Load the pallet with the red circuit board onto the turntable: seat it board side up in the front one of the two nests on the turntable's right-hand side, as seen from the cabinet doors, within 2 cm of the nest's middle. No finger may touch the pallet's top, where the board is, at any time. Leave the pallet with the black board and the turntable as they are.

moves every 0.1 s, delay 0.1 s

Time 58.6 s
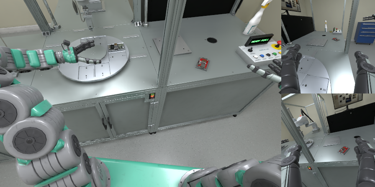C553 R616594354463507593591521535126t500425646i512574647m488574647e628546246 L439617405592511539538507408126t500575645i512426647m488426647e373563334

hold
R500502510497499496500
R501504526494496491500
R502506537492494487500
R502507540491495486500
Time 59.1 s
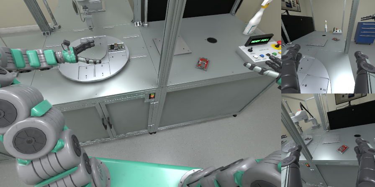C553 R617596364459519589591514539126t500425646i512574647m488574647e628540259 L439616405592511539538507408126t500575645i512426647m488426647e373563334

R501508540491495486500
R501509540491494486500
R500512540491493486500e486484558
R499515540492493486500e485489559
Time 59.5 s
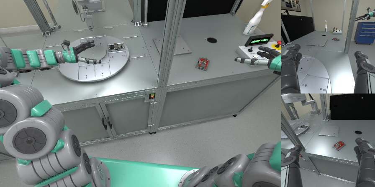C553 R617601381455540580588501548126t500425646i512574647m488574647e624532283 L439617405591511539538507408126t500575645i512426647m488426647e373563334

R499518540492493487500
R497520540492492487500
R497522541492491487500
R496527540492491488500
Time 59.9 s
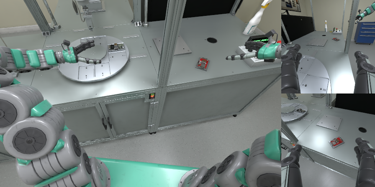C553 R616610398454558567579492561126t500425646i512574647m488574647e619532309 L439617405591511539538507408126t500575645i512426647m488426647e373563334

R495529539492491488500
R494532540492491489500
R494534539493490489500
R494537537493490490500
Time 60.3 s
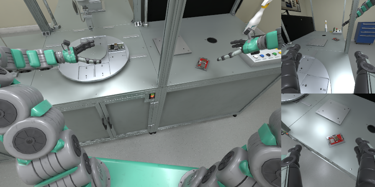C553 R614624415456574551566489574126t500425646i512574647m488574647e615541333 L439617405591511539538507408126t500575645i512426647m488426647e373563334

R493537536493490491500
R492538535493490492500
R492537533494490492500
R492535531495491493500
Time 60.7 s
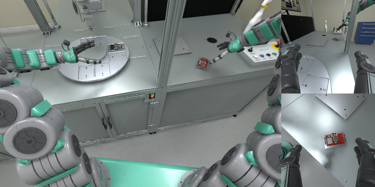C553 R610640430459584534552491585126t500425646i512574647m488574647e615558352 L438617405591511539538507408126t500575645i512426647m488426647e373563334

R493533528495492494500e501539534
R495531526496493495500e498537533
R495529523496493496500e496539532
R496524519497494496500e495535526 L500500500
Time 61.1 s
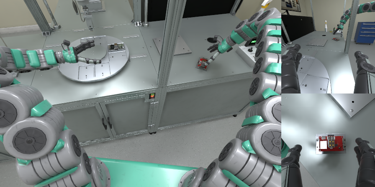C553 R608653441462590522540495591126t500425646i512574647m488574647e615576367 L439617405592511539538507408126t500575645i512426647m488426647e373563334

R497514509e495519513
R500505502e498504503
hold
hold
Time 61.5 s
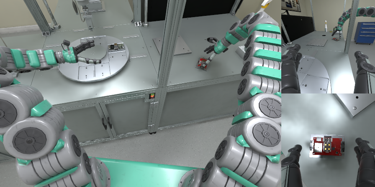C553 R607657443463591520538495592126t500425646i512574647m488574647e614581370 L438616405591511539538507408126t500575645i512426647m488426647e373563334

hold
hold
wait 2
R500514500
R499526500
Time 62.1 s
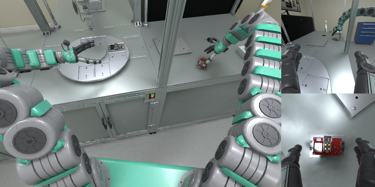C553 R608658443463591520538495592126t500425646i512574647m488574647e614582370 L438616405592511539538507408126t500575645i512426647m488426647e373563334

R499525499
R499516499
R500510500
R500506501
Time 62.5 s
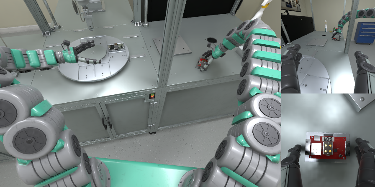C553 R607667443463591520538495592126t500425645i512574647m488574647e615586371 L439616405592511539538507408126t500575645i512426647m488426647e373563334

hold
hold
R499504499t500502501
hold
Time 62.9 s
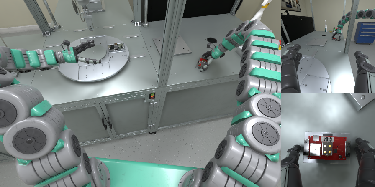C553 R607667443463591519538496592126t500424645i512574647m488574647e615587372 L439616405592511539538507408126t500575645i512426647m488426647e373563334

R499503499t500503501
R499498499
R500493499t500503501
R500493500t500501501
Rt500499500
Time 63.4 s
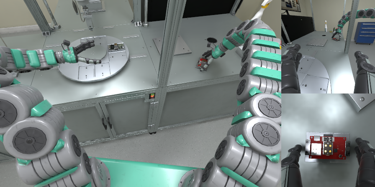C553 R607665443463591520538495592126t500426646i512574647m488574647e614585371 L439616405592511539538507408126t500575645i512426647m488426647e373563334

R500499500500500500500
hold
Rt500502499i500497500m500498500
Rt500502500m500491502
Rt500508502i500496500m500485504
Rt500511503m500485503
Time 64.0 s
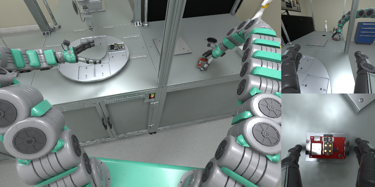C553 R607665443463591520538495592126t500427646i512571647m488569648e614585371 L438617405592511539538507408126t500575645i512426647m488426647e373563334

Rm500487502
Rt500508502m500490501
Rt500507501m500488501
Rm500485501
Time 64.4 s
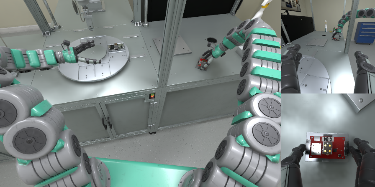C553 R607665443463591520538495592111t500436648i512569647m488559650e614585371 L438616405592511539538507408126t500575645i512426647m488426647e373563334

Rt500507501m500484501
Rt500510501
Rt500512502
Rt500515502
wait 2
R500499501
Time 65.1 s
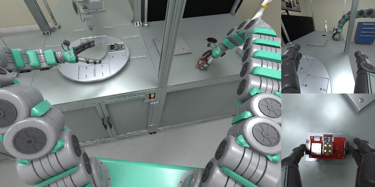C553 R607665443463591520538495592110t500437648i512569647m488559649e614585371 L438616405592511539538507408126t500575645i512426647m488426647e373563334

hold
R500496500
R500492500
R500485500
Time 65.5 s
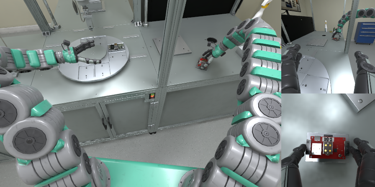C553 R607664443463591520538495592109t500438648i512569647m488559649e614584371 L438617405592511539538507408126t500575645i512426647m488426647e373563334

R500480500
R500475500
R501475500
R500485500
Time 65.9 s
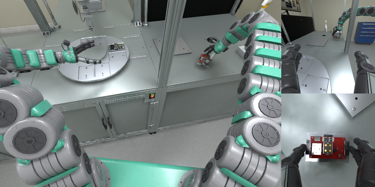C553 R607654443463591520538495592109t500438648i512569647m488559649e614578370 L439616405592511539538507408126t500575645i512426647m488426647e373563334

hold
R499499500
hold
hold
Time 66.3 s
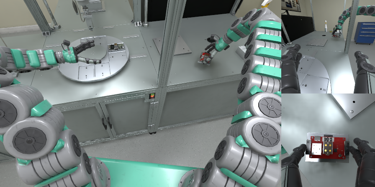C553 R607652443463591520538495592109t500438648i512569647m488559649e614578370 L438617405592511539538507408126t500575645i512426647m488426647e373563334

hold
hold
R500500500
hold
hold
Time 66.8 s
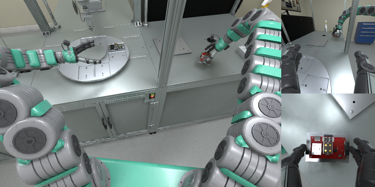C553 R607653443463591520538495592109t500438648i512569647m488559649e614578370 L438616405592511539538507408126t500575645i512426647m488426647e373563334

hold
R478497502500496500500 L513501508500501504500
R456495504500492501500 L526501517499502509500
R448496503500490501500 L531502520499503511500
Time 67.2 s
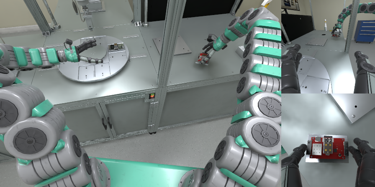C553 R597651444461590518532495594095t500447649i512569647m488548650e608576372 L444617409591517537536508407126t500575645i512426647m488426647e378560338

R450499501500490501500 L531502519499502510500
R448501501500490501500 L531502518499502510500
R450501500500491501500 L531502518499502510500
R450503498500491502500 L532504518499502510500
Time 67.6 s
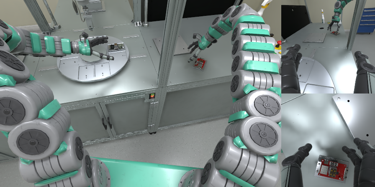C553 R575652444458590512518495598089t500450650i512569647m488543651e596574375 L458618417589531532530512405126t500575645i512426647m488426647e393554348

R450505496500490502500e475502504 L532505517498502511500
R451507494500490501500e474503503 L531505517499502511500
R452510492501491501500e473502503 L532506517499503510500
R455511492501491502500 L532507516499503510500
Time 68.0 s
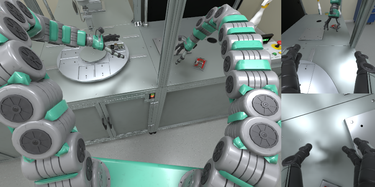C553 R553655442455589506504495600089t500450650i512569647m488543651e583575376 L471621424585546527523514404126t500575645i512426647m488426647e409549357

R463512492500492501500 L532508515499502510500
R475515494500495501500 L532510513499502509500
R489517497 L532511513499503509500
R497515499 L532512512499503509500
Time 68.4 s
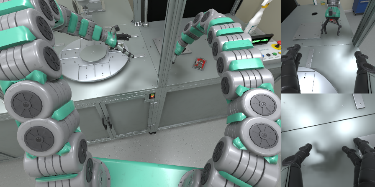C553 R542661439454589503496495600089t500450650i512569647m488543651e577578377 L485626430579558522516515402126t500575645i512426647m488426647e427547365

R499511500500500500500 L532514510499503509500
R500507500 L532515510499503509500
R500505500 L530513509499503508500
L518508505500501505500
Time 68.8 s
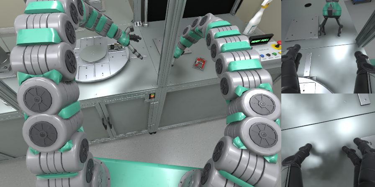C553 R542665439454589503496495600089t500450650i512569647m488543651e577580378 L499632435571568516509514401126t500575645i512426647m488426647e443549371

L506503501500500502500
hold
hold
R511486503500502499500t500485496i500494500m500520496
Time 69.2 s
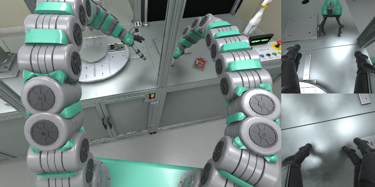C553 R541665439454589503496495600089t500450650i512569647m488543651e577580378 L501633435570569516508514401126t500575645i512426647m488426647e445550371

R524473505500505499500t500479496i500499500m500526496
R536474508500508499500t500477497i500505500m500527497
R544483509499510499500m500517498
R548489508499510499500t500493499
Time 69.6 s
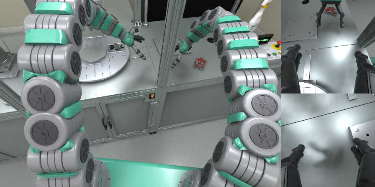C553 R556655442456589508507495600126t500427646i512572647m488571647e585575376 L501633435570569516508514401126t500575645i512426647m488426647e445550371

R550492506499510498500
R550496504499511498500
R551499502500511499500
R551503501500511499500
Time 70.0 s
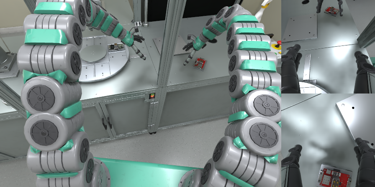C553 R578653444459590514523496597126t500425646i512573647m488573647e597574374 L501633435570569516508514401126t500575645i512426647m488426647e445550371

R550507499500511499500
R549510498501511499500
R546511497500510499500
R527508498500506499500
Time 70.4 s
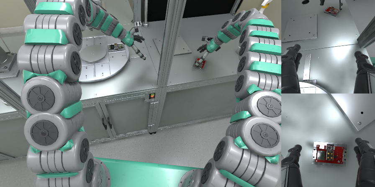C553 R600657444462590520538496592126t500425645i512573647m488573647e609577371 L501633435570569516508514401126t500575645i512426647m488426647e445550371

hold
hold
R500500500
R500502500
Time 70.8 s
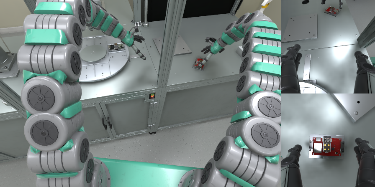C553 R602658443463591521540495591126t500425645i512573647m488573647e610577371 L501633435570569516508514401126t500575645i512426647m488426647e445550371

R499509499
R498516499
R499516500
R500512500
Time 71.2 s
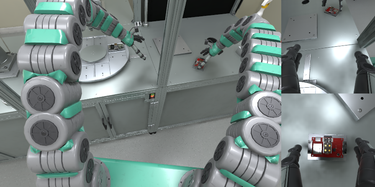C553 R602663443463591521540495591126t500425645i512573647m488573647e610580371 L501633435570569516508514401126t500575645i512426647m488426647e445550371

R500508500
R500505500
hold
R500501499
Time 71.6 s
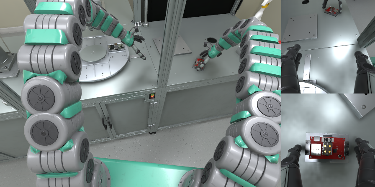C553 R602665443463591521540495591126t500425645i512573647m488573647e610581372 L501633435570569516508514401126t500575645i512426647m488426647e445550371

hold
R500500500
Rt500503499i500497499m500498499
Rt500504501i500497500m500491502
Rt500509503i500497500m500485504
Rt500512503m500483503
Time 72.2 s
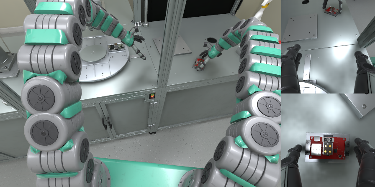C553 R602666443463591521540495591124t500428646i512570647m488569647e610581371 L501633435570569516508514401126t500575645i512426647m488426647e445550371

Ri500499500m500486502
Rt500507501m500489501
Rt500508501m500485501
Rt500510502m500481502
Rt500512502m500481502
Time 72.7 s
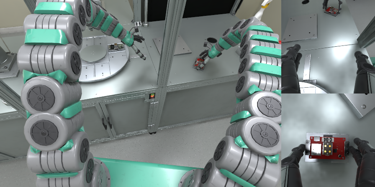C553 R602665443463591521540495591111t500436648i512569647m488558649e610581371 L501633435570569516508514401126t500575645i512426647m488426647e445550371

Rt500515502
Rt500518503
Rt500520503
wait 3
R500500501
R500497501
R500493500
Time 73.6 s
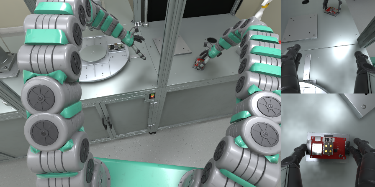C553 R602665443463591521540495591108t500439649i512569647m488561649e610581372 L501633435570569516508514401126t500575645i512426647m488426647e445550371

R500486500
R500480500
R500475500
R500475500
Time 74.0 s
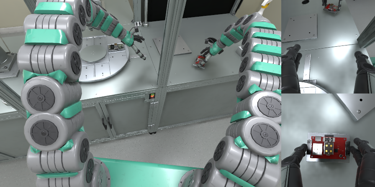C553 R602657443463591521540495591108t500440649i512569647m488561649e609576370 L501633435570569516508514401126t500575645i512426647m488426647e445550371

R500483500
hold
hold
hold
R492500501500498500500
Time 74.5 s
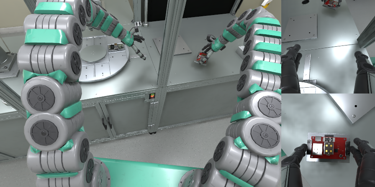C553 R602653443463591521540495591108t500440649i512569647m488561649e609574370 L501633435570569516508514401126t500575645i512426647m488426647e445550371

R483501501500496500500
R475501501500495500500
R470501501500494501500e486502505
R463502502500492501500e483504506
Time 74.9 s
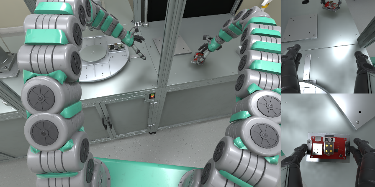C553 R593654444462591519534495594108t500440649i512569647m488561649e604574372 L501633435570569516508514401126t500575645i512426647m488426647e445550371

R457503501500491500500
R455503499500490501500
R456503498500490501500
R457503498500491501500
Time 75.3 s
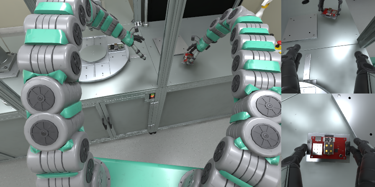C553 R575655444459590513521495598108t500440649i512569647m488561649e593574375 L501633435570569516508514401126t500575645i512426647m488426647e445550371

R455502496500490501500
R456502494500490500500
R457502493500491500500
R459503493500491501500
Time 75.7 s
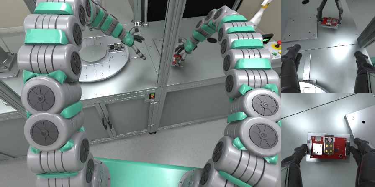C553 R555657441458590507506495600108t500440649i512569647m488561649e581574376 L501633435570569516508514401126t500575645i512426647m488426647e445550371

R464505493500491501500
R476510495
R488515497500498500500
R496515499e501512502
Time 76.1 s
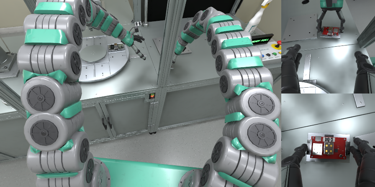C553 R542660439456590503496495600108t500440649i512569647m488561649e574576378 L501633435570569516508514401126t500575645i512426647m488426647e445550371

R500511500
R501507500
R500503500
R500501500
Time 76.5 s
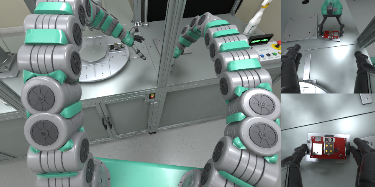C553 R541665439456590502496495600108t500440649i512569647m488561649e575579378 L501633435570569516508514401126t500575645i512426647m488426647e445550371

hold
hold
Rt500498502i500504500m500503501
Rt500505504m500499502
R500500500t500510505i500504500m500496503
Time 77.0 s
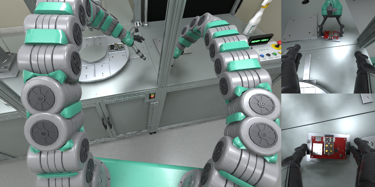C553 R541665439456590502496496600113t500438650i512572647m488563650e575579378 L501633435570569516508514401126t500575645i512426647m488426647e445550371

Rt500508503m500497502
Rt500501501m500499502
Rt500491497m500503500
hold
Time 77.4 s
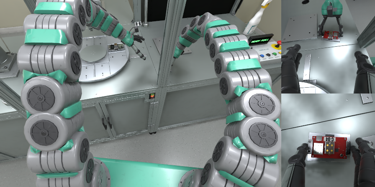C553 R541665438456590502496496600115t500438652i512574647m488565651e575579378 L501633435570569516508514401126t500575645i512426647m488426647e445550371

Rt500488495m500512495
R500501500m500510496
Rt500493497m500508496
Rt500495497
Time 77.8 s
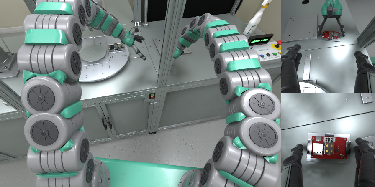C553 R541665439456590503496495600126t500427647i512574647m488575647e575579378 L501633435570569516508514401126t500575645i512426647m488426647e445550371

Rt500496498
R500498500t500497498
R500488500
R501478499
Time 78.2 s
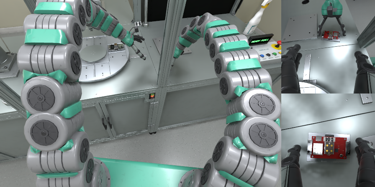C553 R541663439456590503496495600126t500423645i512574647m488576646e575578378 L501633435570569516508514401126t500575645i512426647m488426647e445550371

R506471497500505500500
R514470493499510501500
R525475487499513501500
R535481483500515500500 L503500500500500501500
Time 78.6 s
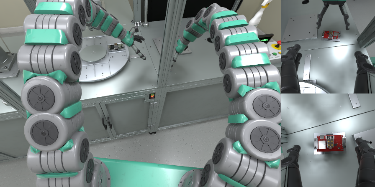C553 R547651435456589508509495599126t500422644i512574647m488576646e576565371 L501633435570569516508514401126t500575645i512426647m488426647e445550371

R539486480499515500500 L518501504499502505500
R539488479499515500500 L536504508498504510500
R540487480499516500500 L544509509498505511500
R540487481499516500500 L543515507498505511500
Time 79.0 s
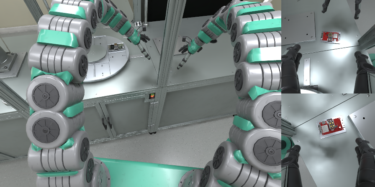C553 R565645427458589519533495594126t500422644i512574647m488576646e582552360 L513635438562578510501512401126t500575645i512426647m488426647e458552375

R540486480499515500500 L540520506499505510500
R537488481498514500500 L538525504499504509500
R523492489499509499500 L535529502499504508500
L533533501498504507500
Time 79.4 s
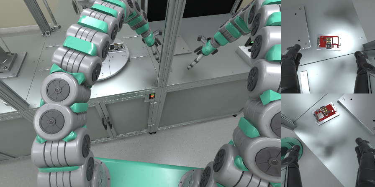C553 R579640420463589526551496586126t500422644i512574647m488576646e588544350 L529645439550586503492508401126t500575645i512426647m488426647e473564381

L532534501498503507500
L529532501499503506500e522537511
L517520500500502503500e512524506
L505508500
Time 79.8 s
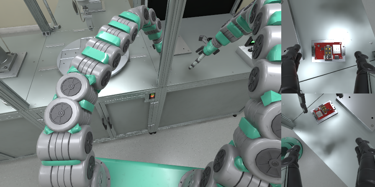C553 R579640420463589526551496586126t500422644i512574647m488576646e587544351 L541658439542591498486504401126t500575645i512426647m488426647e482578387

hold
L500499501
hold
hold
L502512500
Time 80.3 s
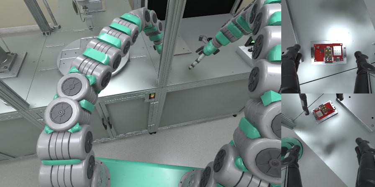C553 R579640420463589526551496586126t500422644i512574647m488576646e587544351 L541658439543590499487505401126t500575645i512426647m488426647e482578386

L503524500
L502523500
L501515500
L500510499
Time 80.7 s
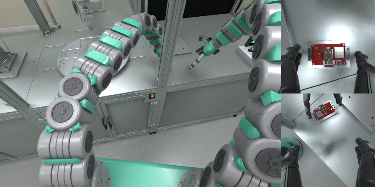C553 R579640420463589526551496586126t500422644i512574647m488576646e587544351 L541665439543590499487505401126t500575645i512426647m488426647e482584388

L500507499
L500504500500500501500
L500504500
hold
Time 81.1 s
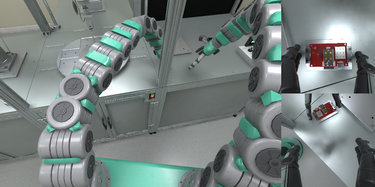C553 R579640420463589526551496586126t500422644i512574647m488576646e587544351 L542667439542591498487504401126t500576645i512426647m488426647e483585388

hold
L500497499
L499492499t500498501
L499493500t500499500
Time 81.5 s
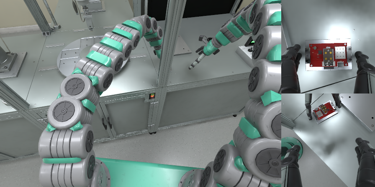C553 R579640420463589526551496586126t500422644i512574647m488576646e587544351 L542666439542591498487504401126t500576645i512426647m488426647e483583388

hold
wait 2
Lt500500499i500504500m500504500
Lt500490503m500515504
Li500504500m500515504
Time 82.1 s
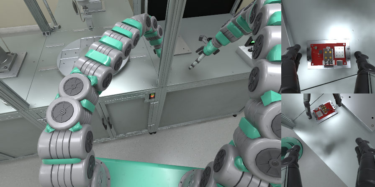C553 R579640420463589526551496586126t500422644i512574647m488576646e587544351 L541665439542591499487505401126t500574645i512428647m488428647e483583387

Lt500489503m500516503
Lt500492502m500511501
Lt500493501m500510501
Lm500513501
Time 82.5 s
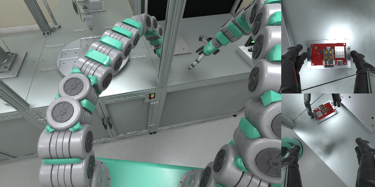C553 R579640420463589526551496586126t500422644i512574647m488576646e587544351 L541665439542591499487505401111t500564648i512431647m488441649e483583387

Lt500494500m500517501
Lt500492501
Lt500489501
Lt500486502
hold
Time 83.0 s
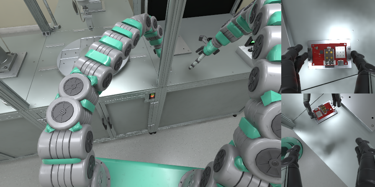C553 R579640420463589526551496586126t500422644i512574647m488576646e587544351 L541665439542591499487505401110t500564647i512431647m488442649e483583387

hold
L500499500
L500498500
L500496500
L500492500
L500485500
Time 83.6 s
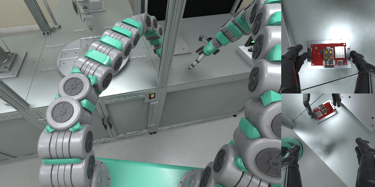C553 R579640420463589526551496586126t500422644i512574647m488576646e587544351 L541664439542591499487505401110t500563647i512431647m488442649e483582387

L500479500
L500475501
L500475501
L500483501
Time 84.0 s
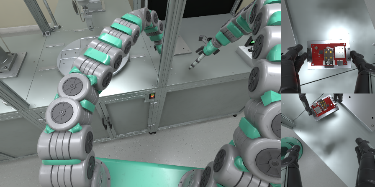C553 R579640420463589526551496586126t500422644i512574647m488576646e587544351 L541655439542591499487505401110t500563647i512431647m488442649e482576386

hold
hold
hold
L492498502500495500500
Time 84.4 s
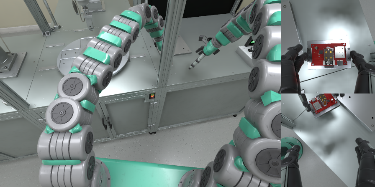C553 R579640420463589526551496586126t500422644i512574647m488576646e587544351 L541653439542591499487505401110t500563647i512431647m488442649e482576386

L483496504500489500500
L477494506500485500500
L475495506500483500500
L473494508501482500500
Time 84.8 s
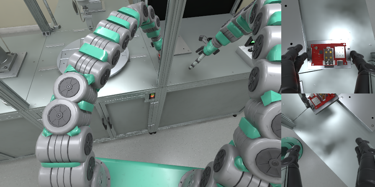C553 R579640420463589526551496586126t500422644i512574647m488576646e587544351 L534651442542590506504505400110t500563647i512431647m488442649e479567382

L473495507500483501500
L473495506500483501500
L473495505500482501500
L472496505500482501500
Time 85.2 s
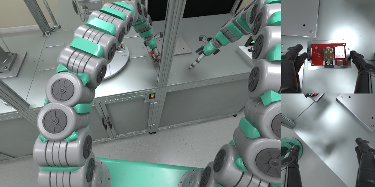C553 R579640420463589526551496586126t500422644i512574647m488576646e587544351 L522649445539590518531505405110t500563647i512431647m488442649e476560377

L473495505500482501500
L473496504500482500500
L473497503500483500500
L473498503500483501500
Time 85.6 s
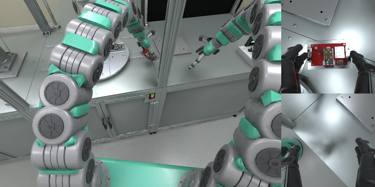C553 R579640420463589526551496586126t500422644i512574647m488576646e587544351 L510648447533590528555505417110t500563647i512431647m488442649e472555373

L472498503500482501500
L473497502500482501500
L473498501500482501500
L473500500500483500500
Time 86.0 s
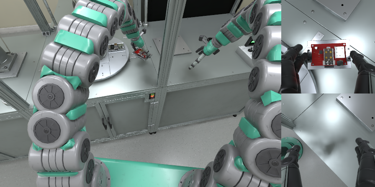C553 R579640420463589526551496586126t500422644i512574647m488576646e587544351 L497647448524590536575506435110t500563647i512431647m488442649e471552369

L472500499500483500500
L473499499500482501500
L474499499501482501500
L473500499501482500500
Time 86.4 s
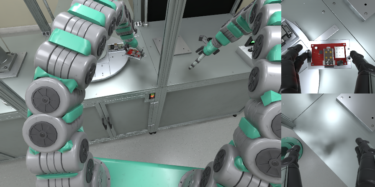C553 R579640420463589526551496586126t500422644i512574647m488576646e587544351 L485647448514590541590505457110t500563647i512431647m488442649e470550366

L473502497500483500500
L472503497499483500500
L473502497500482500500
L474502497500482501500
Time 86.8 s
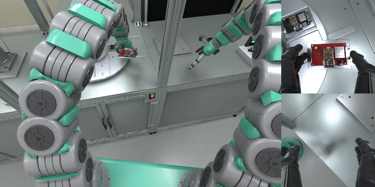C553 R579640420463589526551496586126t500422644i512574647m488576646e587544351 L472648448503590544598505483110t500563647i512431647m488442649e470551364

L474502497500483501500
L475502498500484500500
L478502497500486500500
L487500498500491500500
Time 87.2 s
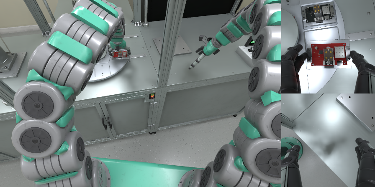C553 R579640420463589526551496586126t500422644i512574647m488576646e587544351 L461649447492590543600505508110t500563647i512431647m488442649e470553363

hold
hold
L498503515501501501500
L495507529502501501500
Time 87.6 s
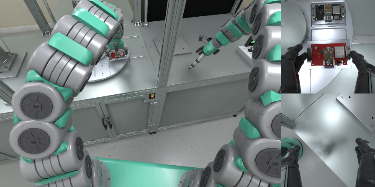C553 R579640420463589526551496586126t500422644i512574647m488576646e587544351 L459649447490590543599505513110t500563647i512431647m488442649e469555364

L496510525502501500500
L498511514
L500508507
R500500500 L500506503
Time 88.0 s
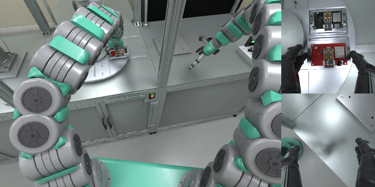C553 R579640420463589526551496586126t500422644i512574647m488576646e587544351 L457654456489589544599506512110t500563647i512431647m488442649e465561370

L500503501
hold
hold
L500500500
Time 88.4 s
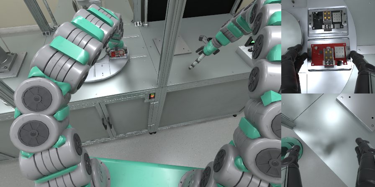C553 R579640420463589526551496586126t500422644i512574647m488576646e587544351 L457655456490589545599505512110t500563647i512431647m488442649e465562370

L500501499
L500503499
L501504500
L501504500
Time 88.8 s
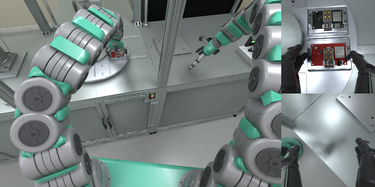C553 R579640420463589526551496586126t500422644i512574647m488576646e587544351 L457656456490589545599505512110t500563647i512431647m488442649e465562370

L500504500
L500503500
L500502500
hold
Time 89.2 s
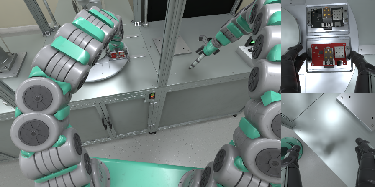C553 R579640420463589526551496586126t500422644i512574647m488576646e587544351 L457658456490589545599505512110t500563647i512431647m488441649e465563371

hold
Lt500503501i500496500m500497501
Lt500495504m500499502
Lt500489505i500496500m500502503
Li500496499m500501502
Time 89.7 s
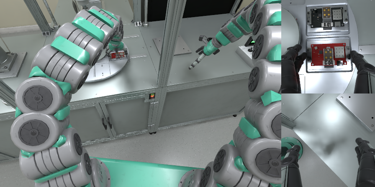C553 R579640420463589526551496586126t500422644i512574647m488576646e587544351 L457658456490589545599505512113t500564649i512428647m488439650e465563371

Lt500493503i500496499m500498501
L499503500t500500501i500499500m500493499
Lt500507498m500488496
Lt500517493i500502500m500486495
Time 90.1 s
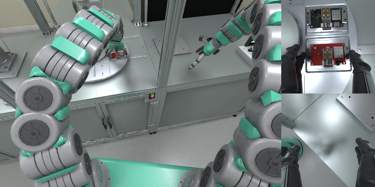C553 R579640420463589526551496586126t500422644i512574647m488576646e587544351 L457658456491589545599504512117t500563651i512424646m488434651e464563371

Lt500524488m500491496
L500502500t500524487i500501500m500496499
Lt500508496i500503501
Lt500495503i500504502
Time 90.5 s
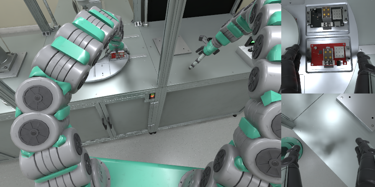C553 R579640420463589526551496586126t500422644i512574647m488576646e587544351 L457658456490589545599506512126t500587639i512424646m488425647e465564371

L499498500t500490506i500506503m500499499
L499487500t500492505i500507504m500495497
L500475498i500504502m500492495
L500466488500501499500t500498501i500499500m500493495
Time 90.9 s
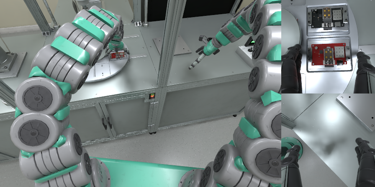C553 R579640420463589526551496586126t500422644i512574647m488576646e587544351 L457654456490589545599506512126t500579645i512429648m488424647e465560369

L499463477500502499500t500500499i500497498m500500499
L498468465500502500500i500496498m500503501
L498475456t500502499m500504502
L497477451499501500500t500502499
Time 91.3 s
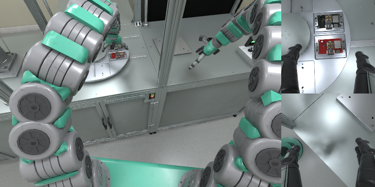C553 R579640420463589526551496586126t500422644i512574647m488576646e587544351 L457640444492588546599504509126t500578644i512427647m488422645e468544356

L497479454
R500500500500500500500 L499489471498501501500
L499496490
L499501498
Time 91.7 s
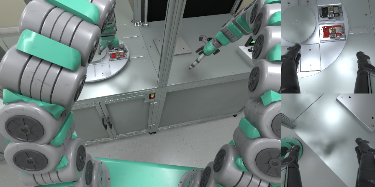C553 R579640420463589526551496586126t500422644i512574647m488576646e588544351 L456633429493588546600504507126t500579644i512427647m488424646e469535345

hold
hold
hold
hold
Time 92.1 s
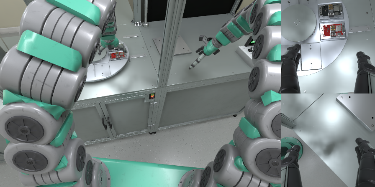C553 R579640420463589526551496586126t500422644i512574647m488576646e587544351 L456633429493589545600504508126t500579644i512427647m488424646e469536346

L499501500
hold
hold
hold
hold
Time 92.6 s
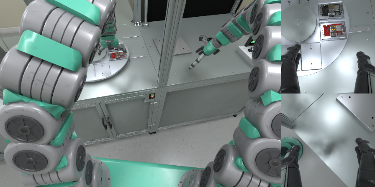C553 R579640420463589526551496586126t500422644i512574647m488576646e587544351 L455634429493589545600504508126t500579644i512427647m488424646e469536346

hold
hold
hold
hold
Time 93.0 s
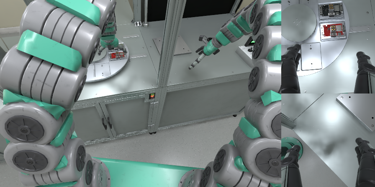C553 R579640420463589526551496586126t500422644i512574647m488576646e587544351 L455634429493589545600504508126t500579644i512427647m488424646e469536346

done
